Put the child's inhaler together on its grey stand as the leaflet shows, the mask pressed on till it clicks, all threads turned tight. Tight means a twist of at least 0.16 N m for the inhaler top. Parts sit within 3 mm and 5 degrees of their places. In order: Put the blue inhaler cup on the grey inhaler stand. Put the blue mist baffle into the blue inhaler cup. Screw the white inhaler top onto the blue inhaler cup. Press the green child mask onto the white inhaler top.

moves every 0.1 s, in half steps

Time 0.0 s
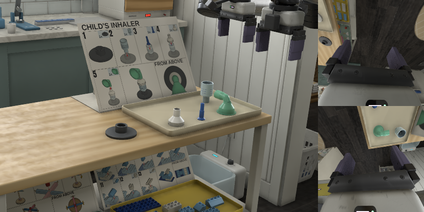C519 R563579645500600500438500579094e552561721 L579573570500600500561500421094e636540513

hold
B500498494
B500493479
B500488461
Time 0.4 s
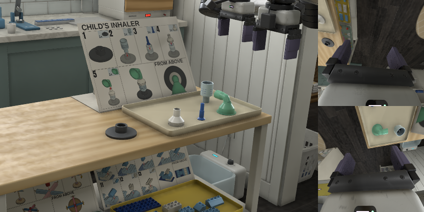C519 R563579650500600500442500581094e554561725 L576573574500600500558500419094e632540514

B500484450
B501483448
B502486456
B501493472
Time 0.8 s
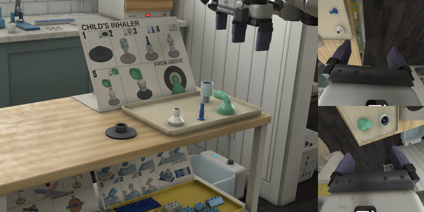C519 R562579670500600500453500588094e564561746 L565573593500600500547500412094e612540527

hold
hold
hold
hold
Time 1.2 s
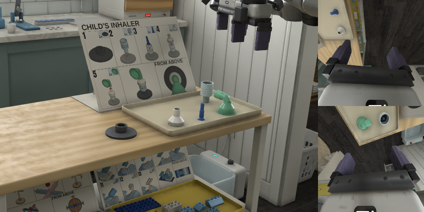C519 R563579671500600500454500589094e566561748 L565573595500600500546500411094e610540528

hold
hold
hold
hold
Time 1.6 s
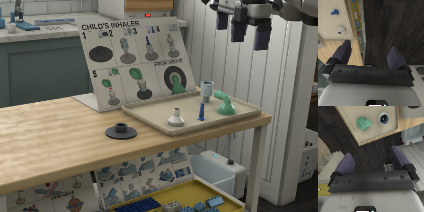C519 R563579672500600500454500589094e566561748 L565573595500600500546500411094e610540528

hold
R500504500 L500504500
R500516500e500516500 L500516500e500516500
R500534500e500534500 L500534500e500534500
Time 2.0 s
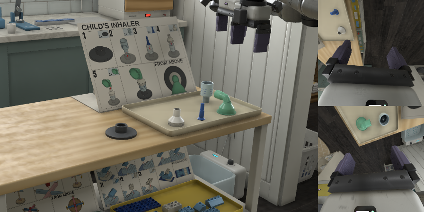C519 R563581672500600500454500589094e566562748 L564576595500600500546500411094e610541528

R500544500e500544500 L500544500e500544500
R500542500e500542500 L500542500e500542500
R500534500e499538498 L500534500e500536500
R500518500 L500518500
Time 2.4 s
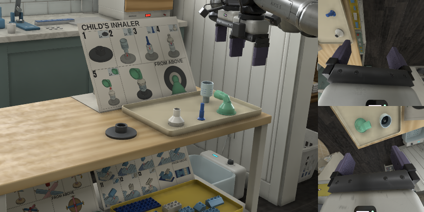C519 R563590672500600500454500589094e566571748 L565584595500600500546500411094e610550528

hold
hold
hold
hold
R493516504499498503472
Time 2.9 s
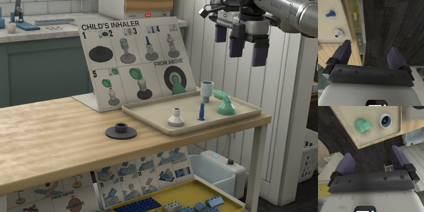C519 R563590672500600500454500589094e566572748 L565584595500600500546500411094e610551528

R483536512497498505500
R473556519494496508500
R466572524493494511500
R461580528492492513500
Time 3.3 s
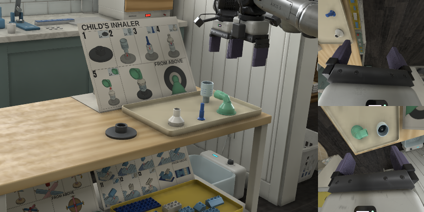C519 R559599675496600497452500588092e574571756 L565584595500600500546500411094e610551528

R461580528492492513500
R462576527494492513500
R466568524494494513500
R474550517495496510500
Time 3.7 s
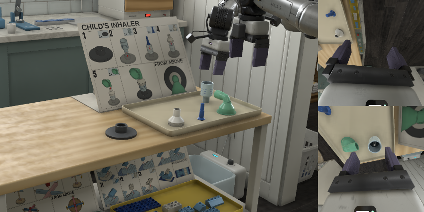C519 R550617681486599491447500585066e583568762 L565584595500600500546500411094e610551528

R484530509
R493514504499498503500
R498504501
R500500500
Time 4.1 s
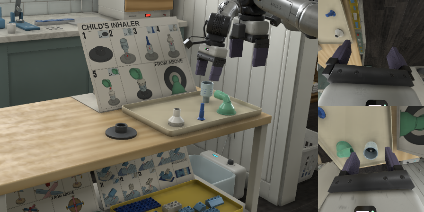C519 R548621682484598490445500584066e584567763 L565584595500600500546500411094e610551528

hold
R499502498
R499516498
R501534497
R501544497
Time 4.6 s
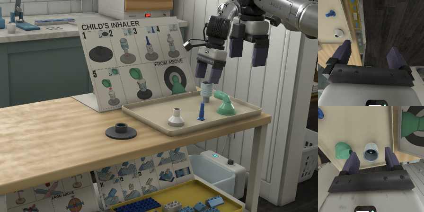C519 R548625682484598490446500584066e584568763 L565584595500600500546500411094e610551528

R502544499
R500538500
R500532500
R500518500
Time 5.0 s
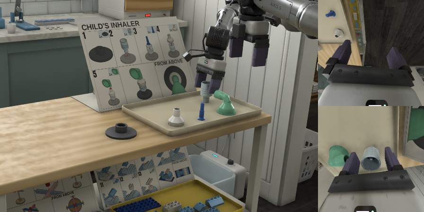C519 R548633682484598490445500584066e582571762 L565584595500600500546500411094e610551528

hold
hold
R500500500500502500460
R500500500500502500460
R500500500500500500460
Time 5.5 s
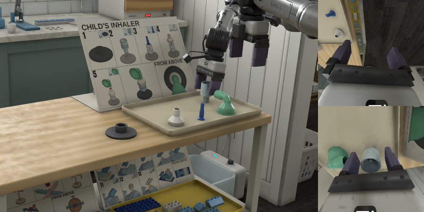C519 R548634682484598490446500584066e582571762 L565584595500600500546500411094e610551528

hold
R500500500500500500460
R500500500500500500460
R500500500500500500460
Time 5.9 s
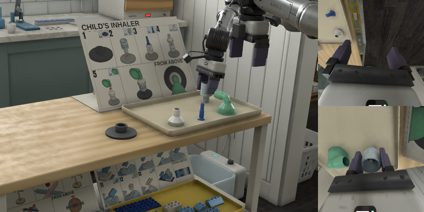C519 R548634682484598490446500584041e582571762 L565584595500600500546500411094e610551528

R500500500500500500490
R500500500500500500490
R500500500500500500490
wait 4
R499474496 L496502495503514501472
R493448492 L492504490506530504500
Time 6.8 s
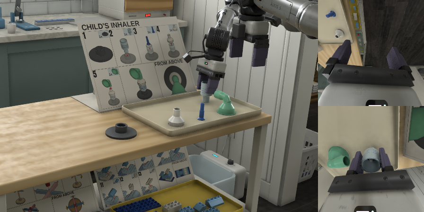C519 R548633682484598490446500584041e582570762 L565584595500600500545500411094e610551528

R481428479 L487508481509548508500
R467424462 L484512476512562511500
R449446439 L483512472511568513500
R434474420e418556423 L483510472509570516500
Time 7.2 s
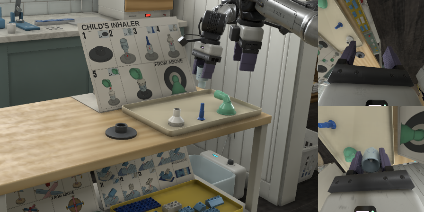C519 R541618674484598490446500584041e575575756 L561586590495599510501510400066e613557522

R427494412e420558415 L481512473508570518500
R425498413e426548408 L481512475508570518500
R429502416 L484510476507570521500
R429502416 L483512474506570523500
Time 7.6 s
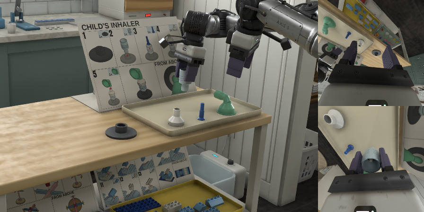C519 R525617656484598490446500584041e559585737 L557589585488597520450512414066e616564517

R428500414 L483512474504568526500
R427502412 L483512472504568526500e520526479
R426502415 L483512474503568528500e522520478
R426502415499502503500 L483510474502566531500e521524481
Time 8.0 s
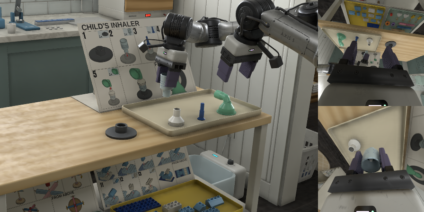C519 R510617638485598490446500584041e548590715 L554591579483594531413500450066e621570513

R426500415 L483510474500564534500e520528483
R426502415 L483512474500564534500
R426506415 L483512474499564536500
R429514416 L483510472498564539500
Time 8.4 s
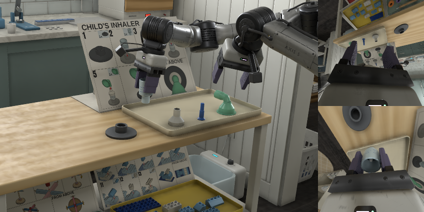C519 R494617619484598490447500585041e543588693 L550593573477588541403477495066e625576509

R432526419 L483510474496562539500
R436536426 L483510474494560540500
R450532445501502502500 L484510478495552537500
R468524466 L487508481496542533500
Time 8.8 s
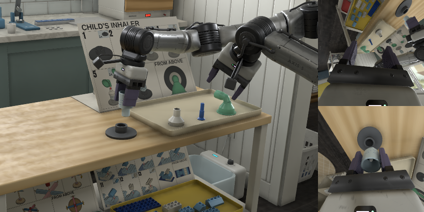C519 R482622605484598490447500585041e543586669 L547595568473583549417454532066e628582508

R483514487 L492506490497528522500
L496502495499512511500
R498504501 L497502499499504504500
hold
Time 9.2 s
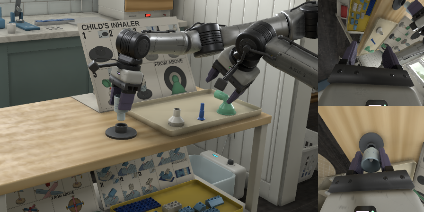C519 R479624602483598490447500585041e543585665 L545596566470580552431444546066e629584507

L500500500
hold
hold
R503504501
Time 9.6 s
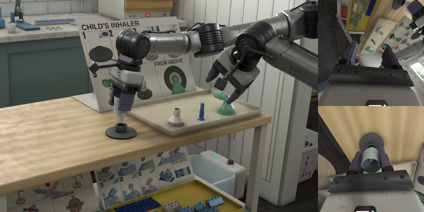C519 R479624602483598490447500585041e543585665 L545596566470580552431444546066e629584507

R504510499
R502518499
R502522499
R500524500
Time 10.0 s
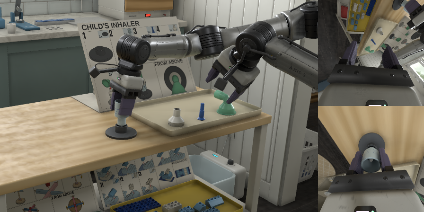C519 R480628602484598490447500585041e544587665 L545596566470580552431444546066e629584507

R500524500
R500524500
R500520500
R500512500
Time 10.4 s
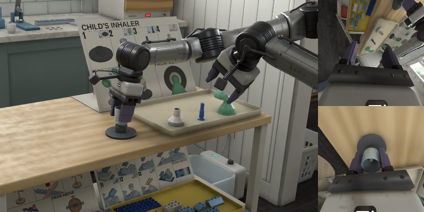C519 R480633602484598490447500585041e544590665 L545596566470580552431444546066e629584507

hold
hold
R511500490e499498504
R524500482e499500504
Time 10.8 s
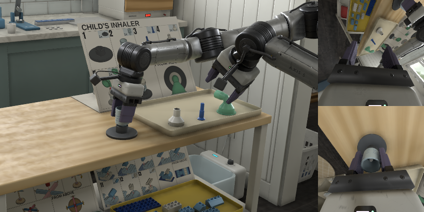C519 R481633601483598490447499585041e544590665 L545596566470580552431444546066e629584507

R532500475
R532500475
R531500477
R524500484
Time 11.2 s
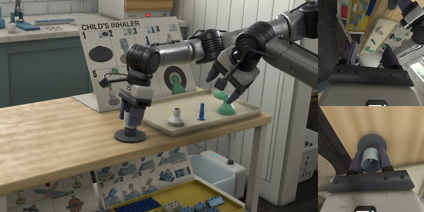C519 R487633596483598490447499585041e545591665 L545596566470580552431444546066e629584507

R512500492
R503500497499500498500
hold
hold
R502500499500500500517
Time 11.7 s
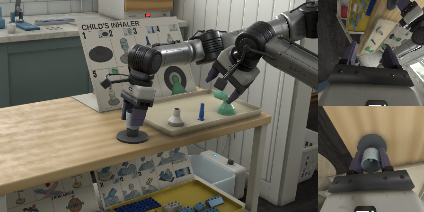C519 R488633595484598490447500585041e545591665 L545596566470580552431444546066e629584507

hold
R500500500
hold
hold
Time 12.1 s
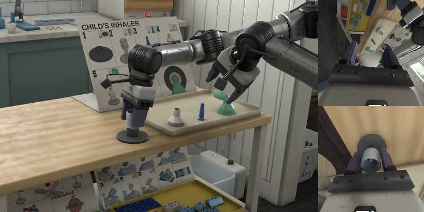C519 R488633595484598490447500585053e545591665 L545596566470580552431444546066e629584507

hold
R500488500500496500500
R500464500502490499500
R509442508504480501480
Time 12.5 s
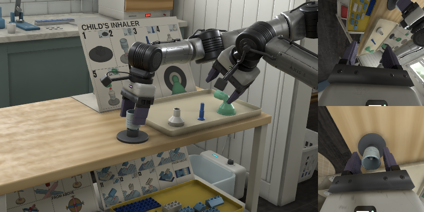C519 R488630595485598490444500583058e544590665 L545596566470580552431444546066e629584507

R523430520506470500500
R545444540510462497500
R567472558511456496500e491500583
R582498570511452496500e495510596
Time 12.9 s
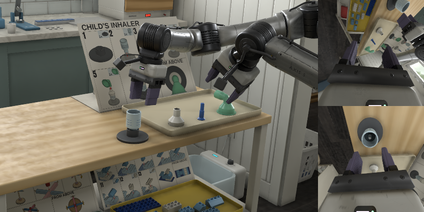C519 R495619601487599492428496569052e542587677 L545596566470580552431444546066e629584507

R587508575511452494500e502514596
R587510573508452493500e506512590
R586508571508452493500
R587508573508454493500
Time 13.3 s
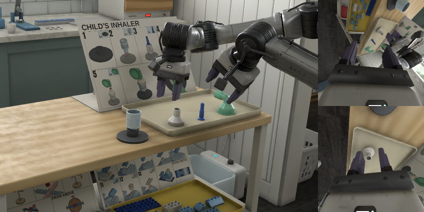C519 R513620616492600495408495539038e543589696 L545596566470580552431444546066e629584507

R587508573508454493500
R584512571506454494500
R584514570506454494500
R572516561506460492500
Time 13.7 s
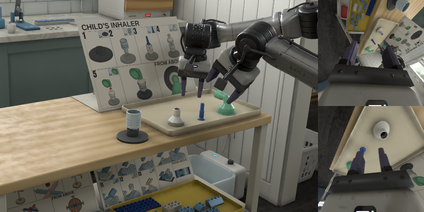C519 R534622633497600498400497502038e547590713 L545596566470580552431444546066e629584507

R552514544504470494500
R531510524501482496500
R511504509
hold
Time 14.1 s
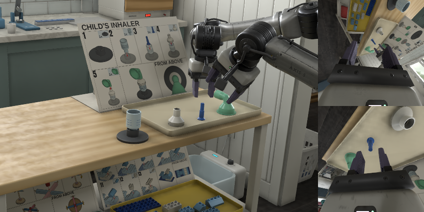C519 R541624639500600499401500487038e550590719 L545596566470580552431444546066e629584507

hold
R501520502502500499500
R503538501
R503544501
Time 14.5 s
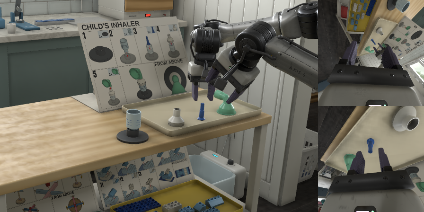C519 R541628639500600500401500487038e551592719 L545596566470580552431444546066e629584507

R502538499
R500522500
R500506500
hold
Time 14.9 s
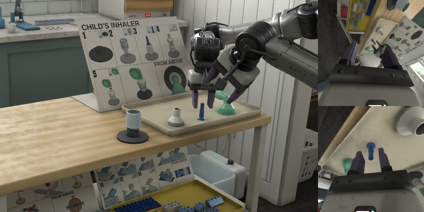C519 R542633639500600500401500487038e551594720 L545596566470580552431444546066e629584507

R498500501500500500462
hold
R500500500
hold
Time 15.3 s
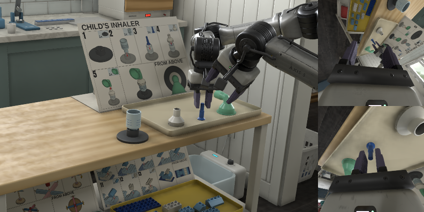C519 R541633639500600500401500487019e551594720 L545596566470580552431444546066e629584507

hold
hold
hold
hold
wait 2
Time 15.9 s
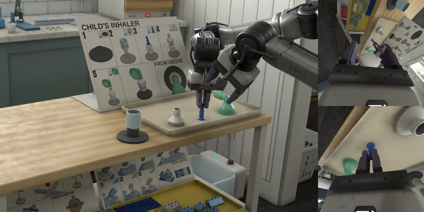C519 R542633639500600500401500487011e551594720 L545596566470580552431444546066e629584507

R499480498
R497454497e491476497
R491428492e486466488
R484414488e482464478
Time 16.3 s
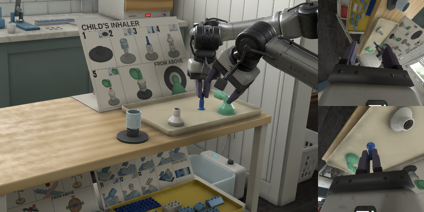C519 R540622638500600500401500487011e550590719 L545596566470580552431444546066e629584507

R466420473e476454466
R448438456e473450454
R433462444
R425482436
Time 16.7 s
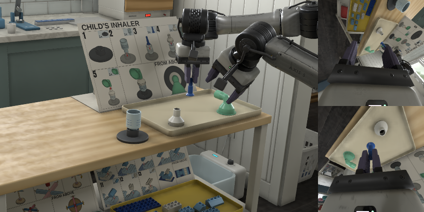C519 R528610629501600500401501487010e544581709 L545596566470580552431444546066e629584507

R424494434
R422496435
R422496435
R420496435
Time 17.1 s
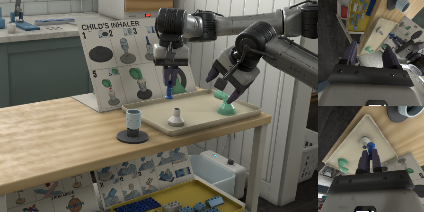C519 R512609615501600501401501487010e541580691 L545596566470580552431444546066e629584507

R421498433
R421502433
R425510436
R429516443
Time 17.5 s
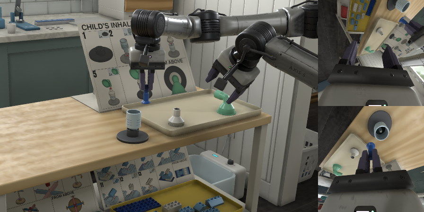C519 R495610601502600500401502487010e541576670 L545596566470580552431444546066e629584507

R446514457
R465510471
R483506487
R495506497501502502500
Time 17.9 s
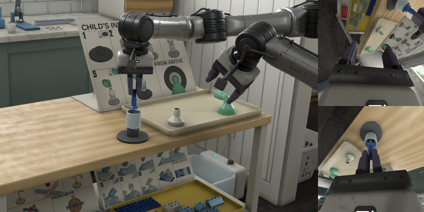C519 R489611596501600500401501487010e544573656 L545596566470580552431444546066e629584507

hold
R500502500
hold
R500502500
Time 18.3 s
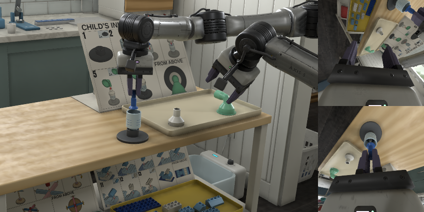C519 R489611596500600500401500488010e544573656 L545596566470580552431444546066e629584507

R500512500
R502524499
R502532499
R502534499
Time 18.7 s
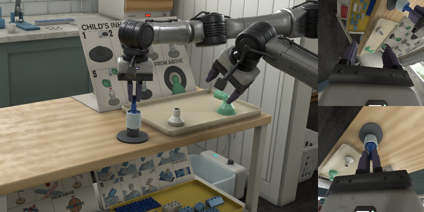C519 R489617596500600500401500488010e544575656 L545596566470580552431444546066e629584507

R500534500e501510504
R500532500
R498528501
R500526500
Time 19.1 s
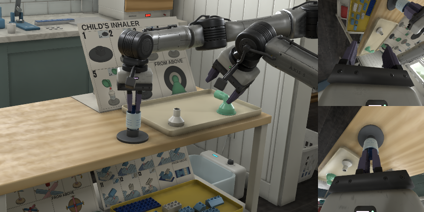C519 R489623596500600500401500488010e544578656 L545596566470580552431444546066e629584507

R500514500
R500504500
hold
hold
R500500500498500501515
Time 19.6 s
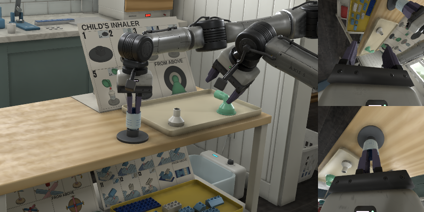C519 R489624596500600500401500488010e544579656 L545596566470580552431444546066e629584507

hold
hold
hold
hold
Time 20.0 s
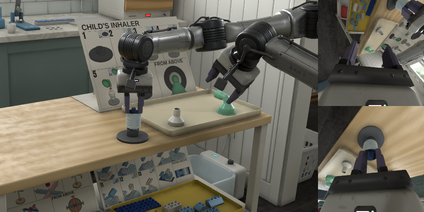C519 R489624596500600500401500488025e544579656 L545596566470580552431444546066e629584507

hold
R500490500502498499500 L491506505500504506500
R500470500502496499500 L477516514500512519500e496514508
R512458511500492500522 L464526524498518534500e494526513
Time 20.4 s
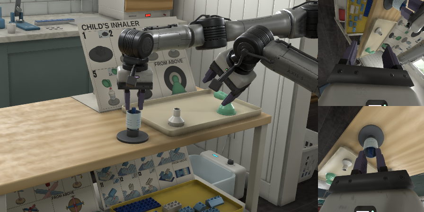C519 R489620596500600500401500485025e544578656 L542598568466577554440438550066e628585508

R534464533498484501500 L453532530495520544500e493536517
R556488555500480500500 L450536533493520549500e492540520
R570510566502478499500 L450536535489520550500
R572524567499478498500 L451536531485518551500
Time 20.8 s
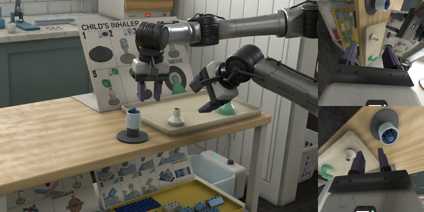C519 R501619607499600500404499471040e541580675 L531606575449565556473426561066e626593512

R572526567499478498500 L450534527483516552500
R572526565499478498500 L450532527479512551500
R571524563501478497500 L452532528476510550500
R560520554501480497500 L454532527474508548500
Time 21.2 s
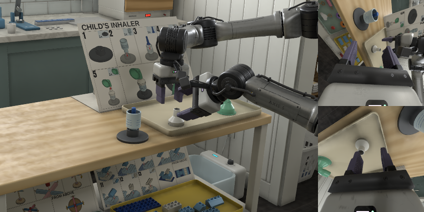C519 R515623619499600500409499458047e542586695 L522612580434553553502431572066e624601518

R542514539499486498500 L454532526471506547500
R524508522500492500500 L453530524469504548500
R509504510 L454530526467502547500
L455530523466500543500
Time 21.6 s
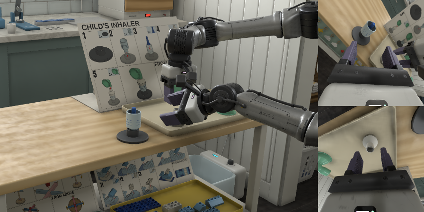C519 R521625625499600500412499452047e544587703 L511620587418537544528458586066e621607526

L457530522463498541500
L459528522462496540500
L459528522462494538500
L466522519468494529500
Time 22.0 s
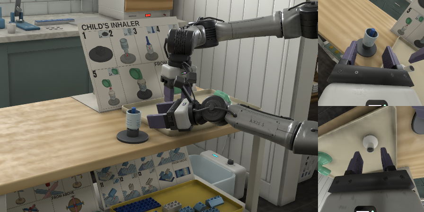C519 R521625625500600500412500452047e544587703 L502626592409523534533491594066e618615538

L480514511478494518500
L490506503489496510500
R501500497
hold
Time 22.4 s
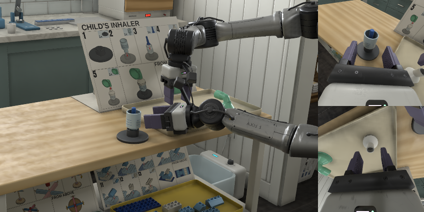C519 R521625625500600500412500452047e544587703 L500627593407520531531500595066e618619544

L500500500
hold
R500508500 L490506503
R502520499e501502502 L475518506
R502532499 L459524511
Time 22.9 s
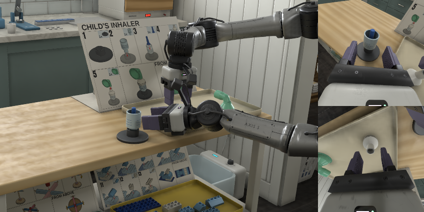C519 R521627624500600500412500452047e544587703 L498629593407520531531500595066e616619546

R498538501 L450526514
R501538502 L452522515
R500530500 L460520513
R500520500 L473512509
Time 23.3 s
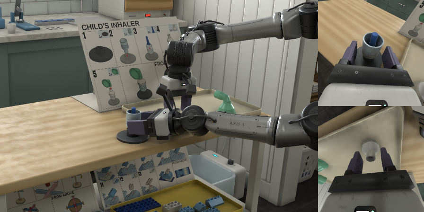C519 R521635625500600500412500452047e545590703 L488634596407520531531500595066e608613557

hold
L497502499
hold
R500500500499500498460 L500500500500500500460
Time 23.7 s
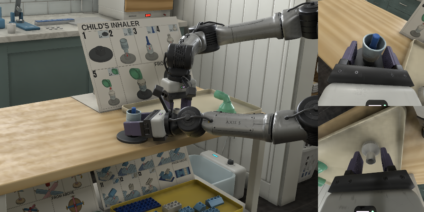C519 R521636624500600500412500452047e545591703 L487635597407520531531500595066e607611559

R500500500499500498460 L500498500500500500460
R500500500500500500460 L500500500500500500460
hold
R500500500500500500460 L500500500500500500460
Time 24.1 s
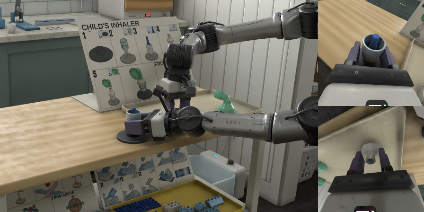C519 R521636625500600500412500452040e545591703 L487634597407520531531500595052e607611559

R500500500500500500465 L500500500500500500460
L500500500500500500490
L500500500500500500490
L500500500500500500490
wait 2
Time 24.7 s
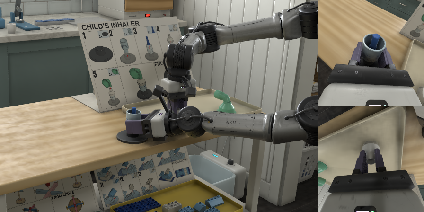C519 R521636624500600500412500452021e545591703 L487634597407520531531500595041e607611559

hold
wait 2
R495476504500486500500
R487448506500472500500
R477418507500458500500
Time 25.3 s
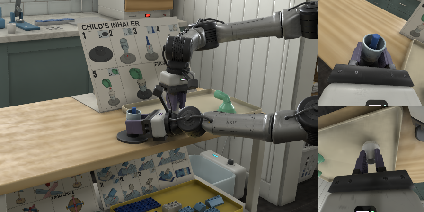C519 R519629625500600500420500440021e544588703 L487634597407520531531500595041e607611559

R470406505500446500500
R463414497500440500500
R457434484500440500500
R452454469500440500500
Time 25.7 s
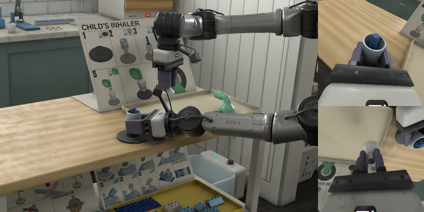C519 R511612624501600500453500412021e542580700 L487634597407520531531500595041e607611559

R445468461501438502500
R445480455501438502500e492474435
R445486448501438502500e495476426
R450494443501438502500e499482420
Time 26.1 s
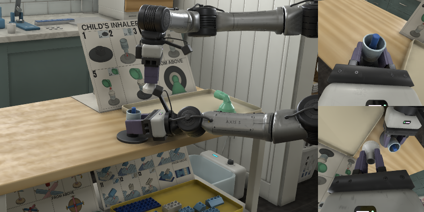C519 R499607614501600500497500400021e540574685 L487634597407520531531500595041e607611559

R455504439500440500500e504486415
R460514435500440500500e509488411
R466516433499440503500
R473516444499450503500
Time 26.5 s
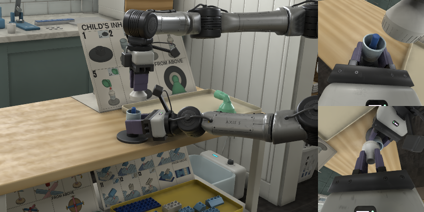C519 R492610602501600500536500407021e541572666 L487634597407520531531500595041e607611559

R481512456499464503500
R489510478501480502500
R496504493
hold
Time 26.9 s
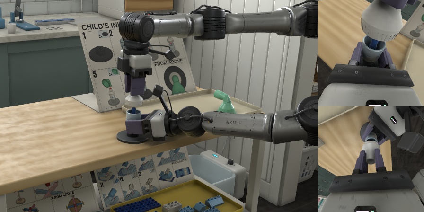C519 R489611596500600500551500414021e543571657 L487634597407520531531500595041e607611559

hold
R499512498
R499522498
R502526499
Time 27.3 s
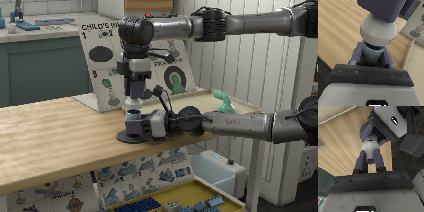C519 R489614596500600500551500414021e544572656 L487634597407520531531500595041e607611559

R500524500
R500524500
R500522500
R500514500
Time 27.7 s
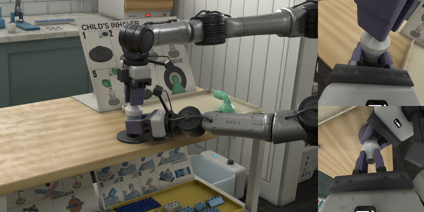C519 R489618596500600500551500414021e544575657 L487634597407520531531500595041e607611559

hold
L501500502500500500500
hold
R500504500500508500500
R500504500500546500500
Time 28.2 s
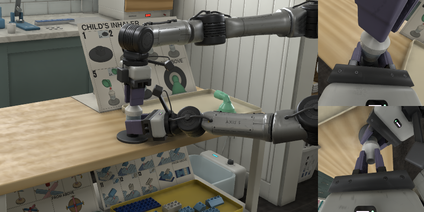C519 R489619596500600500549500413021e544575656 L487634597407520531531500595041e607611559

R500504500500588500500
R500504500500610500500e500500500
R500504500500614500500
R500504500500614500500
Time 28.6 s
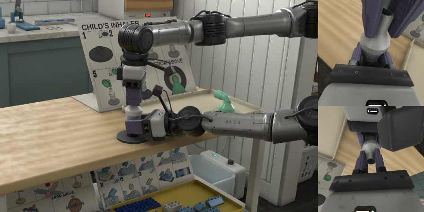C519 R489619596501600500480500402021e544575656 L487634597407520531531500595041e607611559

R500504500501616502500
R500504500501614502500
R500504500500614500500
R500504500500614500500e499500498
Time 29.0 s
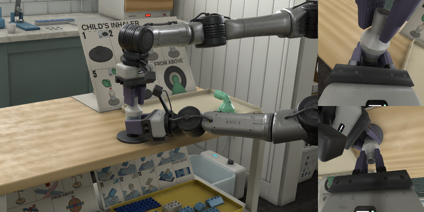C519 R489619596500600500414500450021e544577656 L487634597407520531531500595041e607611559

R500504500500614500500
R500504500500614500500
R500504500500616500500
R500504500501616502500
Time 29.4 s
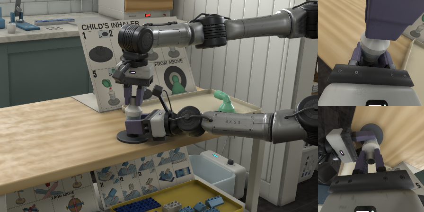C519 R489619596501600500405501531021e544577656 L487634597407520531531500595041e607611559

R500504500501614502500
R500504500500614500500e499500498
R500504500500614500500
R500504500500614500500
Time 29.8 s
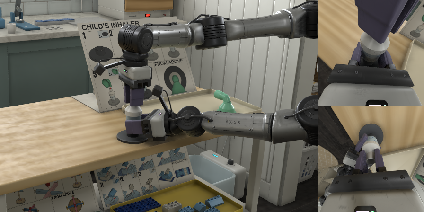C519 R489619596501600500459500591021e544578656 L487634597407520531531500595041e607611559

R500504500501614502500
R500504500501614502500
R500504500500616500500
R500504500500616500500
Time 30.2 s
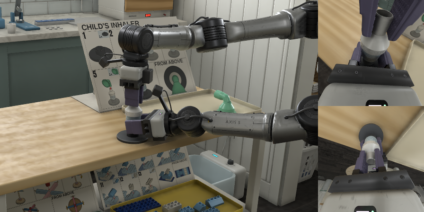C519 R489619596501600500540500592021e545579655 L487634597407520531531500595041e607611559

R500504500500614500500e502506499
R502504499501614502500
R500504500500614500500
R500504500500614500500e502504499
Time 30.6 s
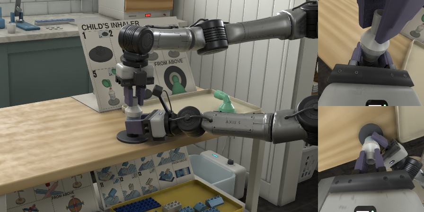C519 R489619596500600500595500532021e545581655 L487634597407520531531500595041e607611559

R500504500500608500500
R500504500500568500500
R500504500500526500500
hold
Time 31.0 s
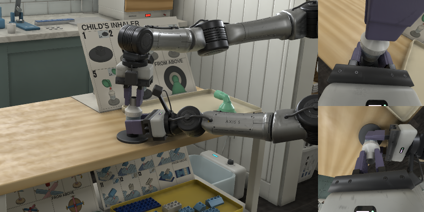C519 R489619596501600500598499482021e545581654 L486634597407520531531500595041e607611559

hold
R500500500
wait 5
L502500499
R500500500
R500500500500500500511
hold
hold
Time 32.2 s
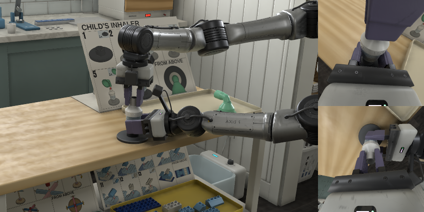C519 R489619596501600500598499481021e545581654 L487634597407520531531500595041e607611559

hold
hold
hold
hold
R500502500500472500500
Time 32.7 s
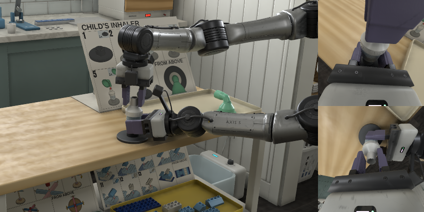C519 R489619596501600500598499481032e545581654 L487634597407520531531500595041e607611559

R502502499498426501500
R502502499498396501500
R500500500500388500500
R497500499500386500500
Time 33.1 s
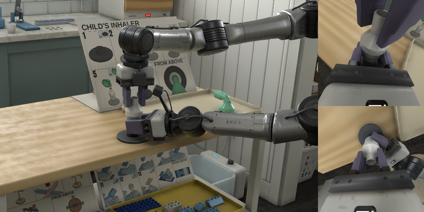C519 R489620596500600500593500536032e545581655 L487634597407520531531500595041e607611559

R499500498500386500500e499488503
R500500500500386500500
R501498502500388500500
R500498500500388500500
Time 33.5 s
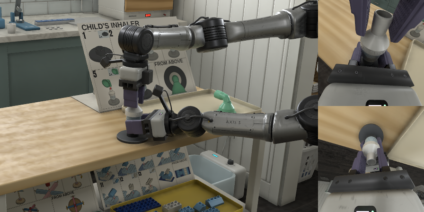C519 R489619596500600500536500593032e545579655 L487634597407520531531500595041e607611559

R500498500500388500500
R499500498500386500500
R500500500500386500500
R500500500500386500500e497488503
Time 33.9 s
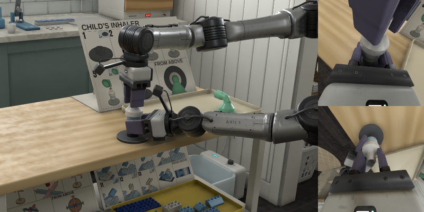C519 R489619596500600500446500584032e545579655 L487634597407520531531500595041e607611559

R500500500500388500500
R500498500500388500500
R500498500500386500500
R500498500500386500500
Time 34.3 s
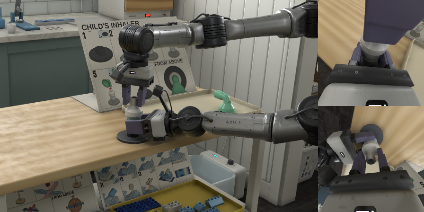C519 R489619596500600500401500515032e544577656 L487634597407520531531500595041e607611559

R500500500500388500500
R500500500500394500500
R500500500500406500500
R500500500500428500500e498492501
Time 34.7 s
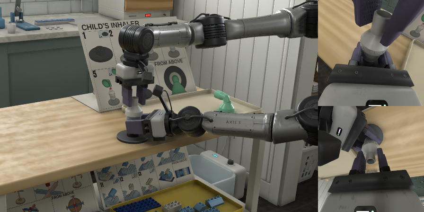C519 R489619596500600500418500442032e544577656 L487634597407520531531500595041e607611559

R500500500500452500500
R500498500500474500500
R500500500
hold
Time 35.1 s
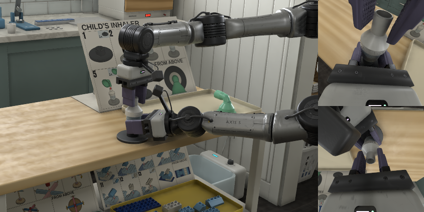C519 R489619596500600500434500424032e544576656 L487634597407520531531500595041e607611559

R500500500500500500468
hold
hold
hold
hold
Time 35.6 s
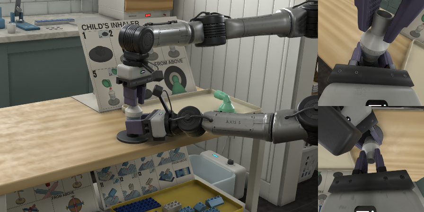C519 R489619596500600500434500424021e544576656 L487634597407520531531500595041e607611559

hold
hold
R500502500500530500500
R500502500500574500500
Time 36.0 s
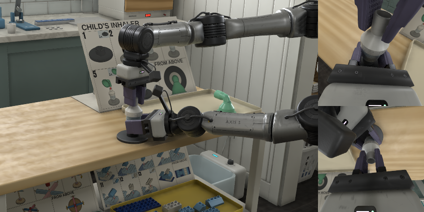C519 R489619596500600500423500436021e544576656 L487634597407520531531500595041e607611559

R500502500500604500500
R500502500500612500500
R500502500500614500500e500500500
R500502500500614500500
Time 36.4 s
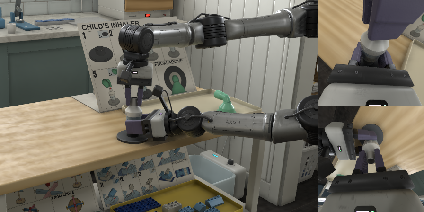C519 R489619596500600500401500513021e544577656 L487634597407520531531500595041e607611559

R500502500500614500500
R500502500500614500500
R500502500500612500500
R500502500500614500500
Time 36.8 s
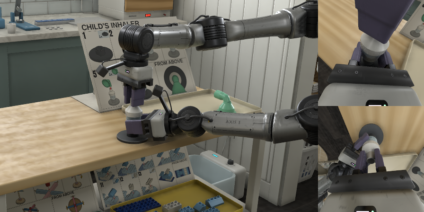C519 R489619596500600500443500582021e544578656 L487634597407520531531500595041e607611559

R500502500500614500500e500500500
R500502500500612500500
R500502500498612501500
R500502500500614500500
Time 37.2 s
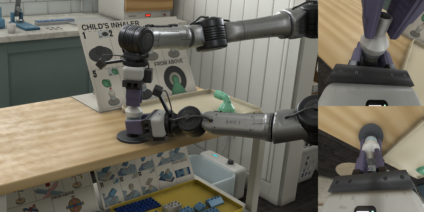C519 R489619596500600500523500597021e545579656 L487634597407520531531500595041e607611559

R500502500500614500500
R499502498500614500500
R500502500500614500500e500502500
R500502500500612500500
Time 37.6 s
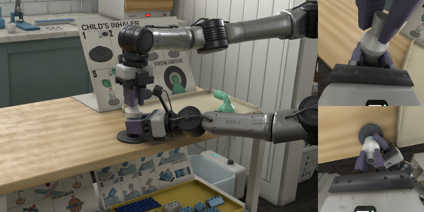C519 R489619596501600500588499548021e545580655 L487634597407520531531500595041e607611559

R500502500501608502500
R499502498501600502500
R500502500500588500500
R500502500498572501500
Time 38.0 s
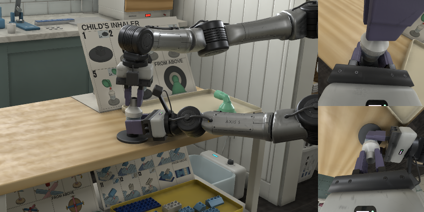C519 R489619596501600500598500482022e545581654 L487634597407520531532500595041e606611558

R500502500500548500500
R501502502500522500500
hold
hold
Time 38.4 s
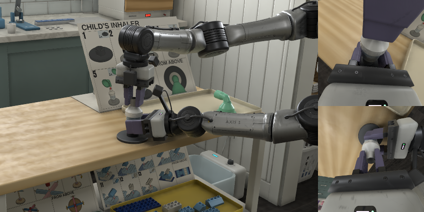C519 R489619596500600500595500468021e545582655 L487634597407520531532500595041e607611558

R500502500500504500500
R500502500500516500500
R500502500500528500500
R500500500500522500500
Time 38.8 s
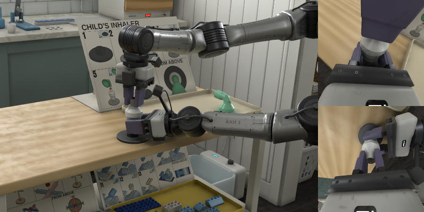C519 R489619596500600500590500456021e545582654 L487634597407520531532500595041e607611558

hold
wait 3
R500500500500502500517 L500500500500498500525
hold
hold
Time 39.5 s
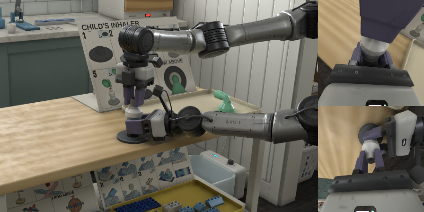C519 R489619596500600500589500455021e546583654 L487634597407520531532500595041e607611559

hold
hold
hold
hold
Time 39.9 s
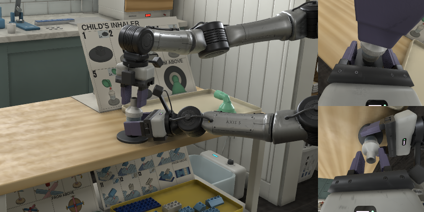C519 R489619596500600500589500454038e546583654 L487634597407520530531500595066e607611559

hold
R500488500 L510494497
R500468500e494476500 L529484491
R493452517500494500500 L550472486499502498488
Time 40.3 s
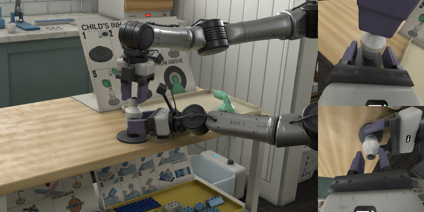C519 R489615596500600500589500455038e545581654 L491632596407520530531500595066e609614555

R484448547500482500500 L570462483
R474460576500472500500 L576456509498508492500
R470476594500466500500 L572458548495516485500
R465488600500462500500 L562460574491522480500e490450461
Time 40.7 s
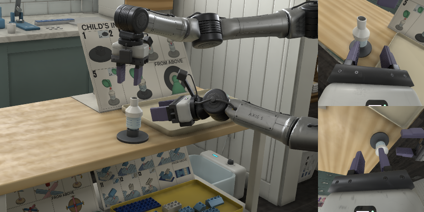C519 R484608613500600500597500475038e542578666 L506623600411528537538500592054e616614540

R465490600502462499500 L558466582490522476500e480444477
R467488599502462499500 L561472585488524475500e473440488
R468490597500462500500 L564480587488524475500
R476492600500460500500 L564486588486524477500
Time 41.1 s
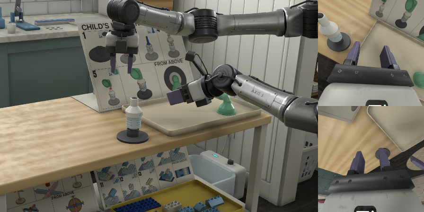C519 R477605634500600500600500504038e540577681 L520618618425546547553500585054e611603537

R491496602500460500500 L564494588486522477500
R509500600500462500500 L564500588484522478500
R528502594500462500500e515510604 L567502590485524480500e468466538
R533504576500468500500 L566502588483522480500e472472543
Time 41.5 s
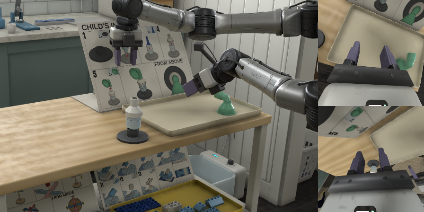C519 R479605652500600500596500529038e542579701 L532618634439560551564500576054e605595542

R527504552499478498500 L566502586483522480500
R516504529499490498500 L565506584481522481500
L564510580481522481500
L564514580482522483500
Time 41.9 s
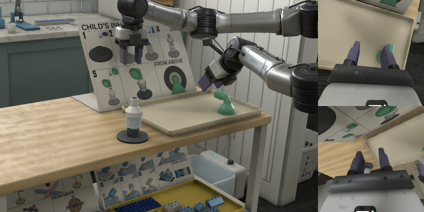C519 R483606659500600500592500538038e544580710 L548619654459576550577500563054e599589554

R502500499 L561520579481522485500
L551520566484518488500
L536514547489512491500
R499500498500498500500 L521508525494506494500
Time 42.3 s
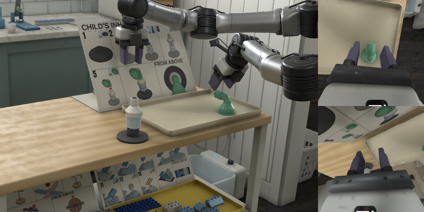C519 R483606660500600500592500538038e544580710 L558623667471584546584500554054e596586567

R499500498
L502500499
hold
hold
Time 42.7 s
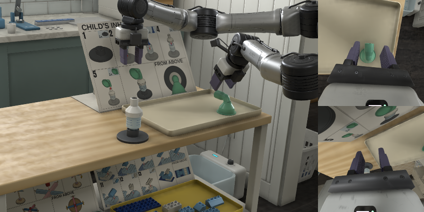C519 R483606659500600500592500539038e544580710 L558623667471584546584499554054e596586568

L498518501500492500500
L496536501498486501500
L499546503498488501500
L499546503500494500500
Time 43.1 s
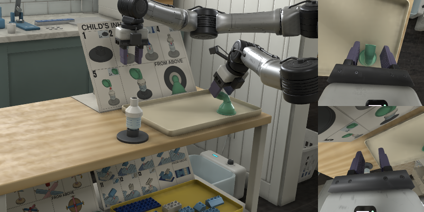C519 R483606660500600500592500539038e544580710 L558629667468585543580500560054e596589569

L498542501
L499534498
L502518499
L500506500
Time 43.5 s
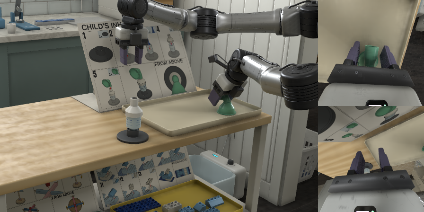C519 R483606659500600500592500539038e544580710 L558636667468584543580500560054e597593570

hold
L500500500500500500460
L500500500500500500460
L500500500500500500460
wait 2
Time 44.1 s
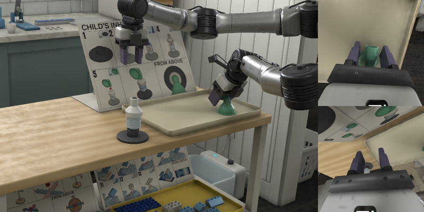C519 R483606659500600500592500539038e544580710 L558636667468584543580500560047e597593570

L500500500500500500460
L500500500500500500462
hold
hold
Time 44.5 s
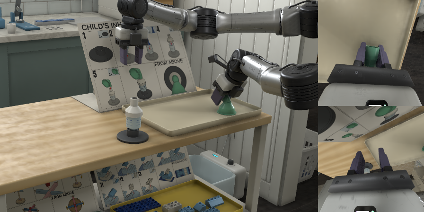C519 R483606659500600500592500539038e544580710 L558636667468584543580500560027e597593570

hold
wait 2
L497474497503492497500
L491448492509482495500
L481440481513468489500
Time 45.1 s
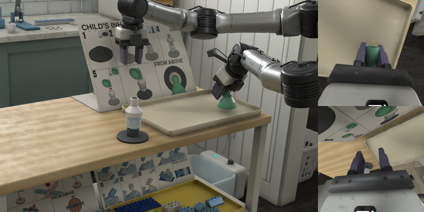C519 R483606660500600500592500539038e544580710 L557629666466584543574495567027e597591569

L472448471518458486500
L464462466522452484500e507514477
L460476462524450484500
L458486461525448481500
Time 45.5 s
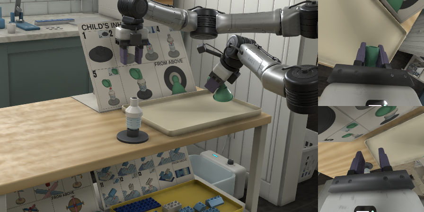C519 R483606660500600500592500539038e544580710 L549622659461581544544474586027e598593564

L455484460528448483500
L455486458528448483500
L457486457528448483500
L457486459528450483500
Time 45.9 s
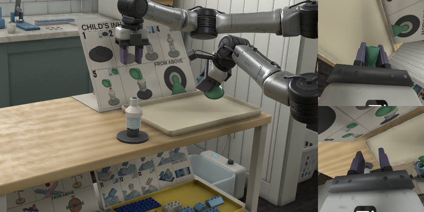C519 R483606659500600500592500539038e544580710 L539619650455577544504452588027e600597560

L455484460528450483500
L455484460530450484500
L457486459530450484500
L457486457532452483500
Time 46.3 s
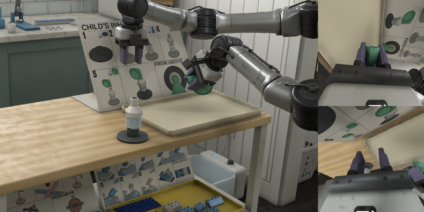C519 R483606659500600500592500539038e544580710 L530615641449574543467436570027e602601559

L457486457532452483500
L455484458533452485500
L455484458533452485500
L457484457535454484500
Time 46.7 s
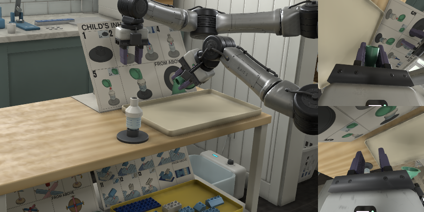C519 R483606659500600500592500539038e544580710 L520612632442570542440429536027e603604559

L457484457535454484500
L457486457535454484500
L455484460537454486500
L455484458537454486500
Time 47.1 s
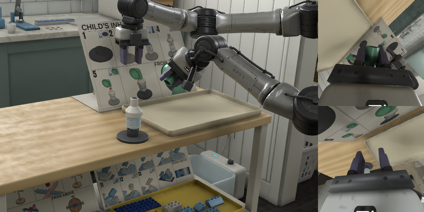C519 R483606659500600500592500539038e544580710 L511609623436566540426433493027e604606561

L457484457537454486500
L457486457540456487500
L457486457541456489500
L457488457540456487500
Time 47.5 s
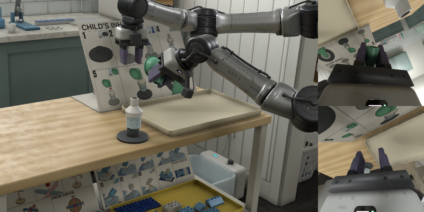C519 R483606659500600500592500539038e544580710 L502606615431562537428447456027e603606564

L457492457541456489500
L457498457541458489500
L456504455542458488500
L457508457543458490500e492484507
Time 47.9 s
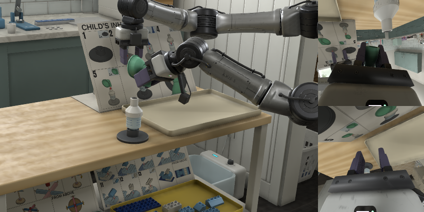C519 R483606659500600500592500539038e544580710 L492606605425558533446476419027e601604568

L457514459542460493500e491482505
L465512463535468493500
L475510475528476495500
L486506488
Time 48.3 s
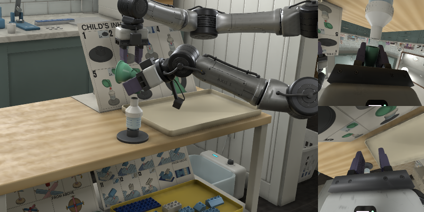C519 R483606659500600500592500539038e544580710 L485609598421554530465500406027e600600570

L496502495504496499500
hold
hold
L500510500
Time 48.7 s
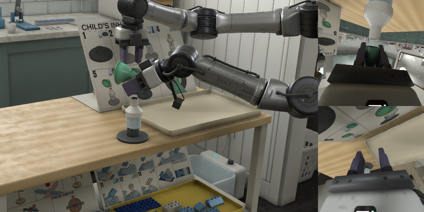C519 R483606659500600500592500539038e544580710 L485608598421554529465500406027e600600570

L500520500
L502526499
L502526499
L500524500
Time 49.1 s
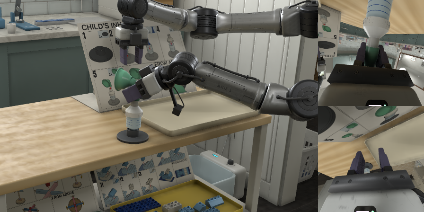C519 R483606659500600500592500539038e544580710 L485614598421554529465500406027e601602570

L500520500
L500510500
L500504500
hold
hold
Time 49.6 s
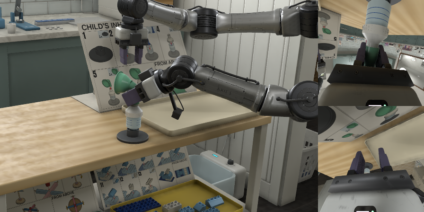C519 R483606659500600500592500539038e544580710 L485616598421554529465500406027e601603571

hold
L500508500
L500516500
L502522499500500500500
L502526499
L504528499
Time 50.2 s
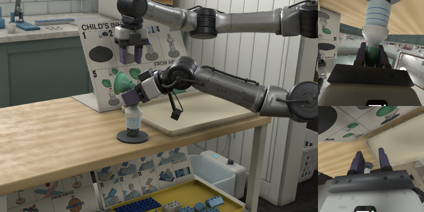C519 R483606659500600500592500539038e544580710 L484616598420553530465500406027e601604571

hold
hold
L504514499
L504502499499498498519
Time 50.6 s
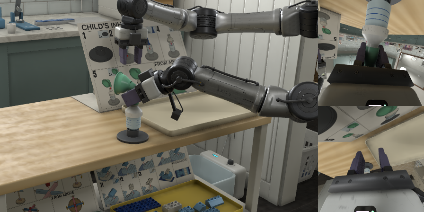C519 R483606659500600500592500539038e544580710 L484616598421553529465500406027e601604571

L502500499
hold
hold
hold
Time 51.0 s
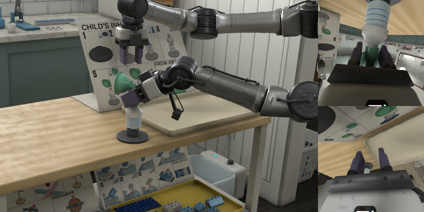C519 R483606659500600500592500539038e544580710 L485616598421554529466500406043e601603571

hold
L504498499
L517488494
L534476487
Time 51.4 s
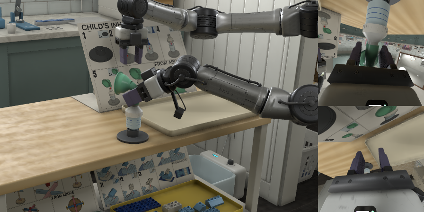C519 R483606660500600500592500539038e544580710 L487614597421554529466500406046e602605569

L551460481
L562450478
L564440477
L556438480
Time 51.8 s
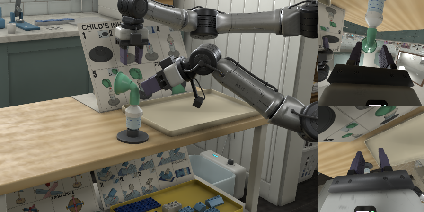C519 R483606659500600500592500539038e544580710 L500603592420553528466499406046e607613561

L539450485
L525466492
L511484496
L504494499
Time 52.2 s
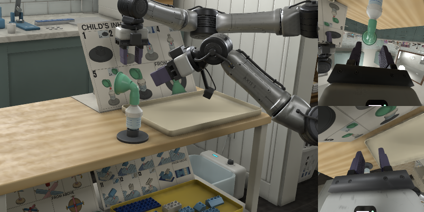C519 R483606659500600500592500539038e544580710 L504597590421554529466500406046e609614557

hold
hold
hold
hold
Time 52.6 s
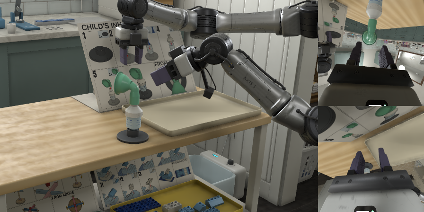C519 R483606659500600500592500539038e544580710 L504597590421554529466500406046e609614557

hold
hold
hold
hold
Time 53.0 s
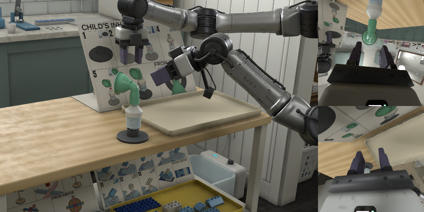C519 R483606659500600500592500539038e544580710 L504597590421554529466500406046e609614557

done
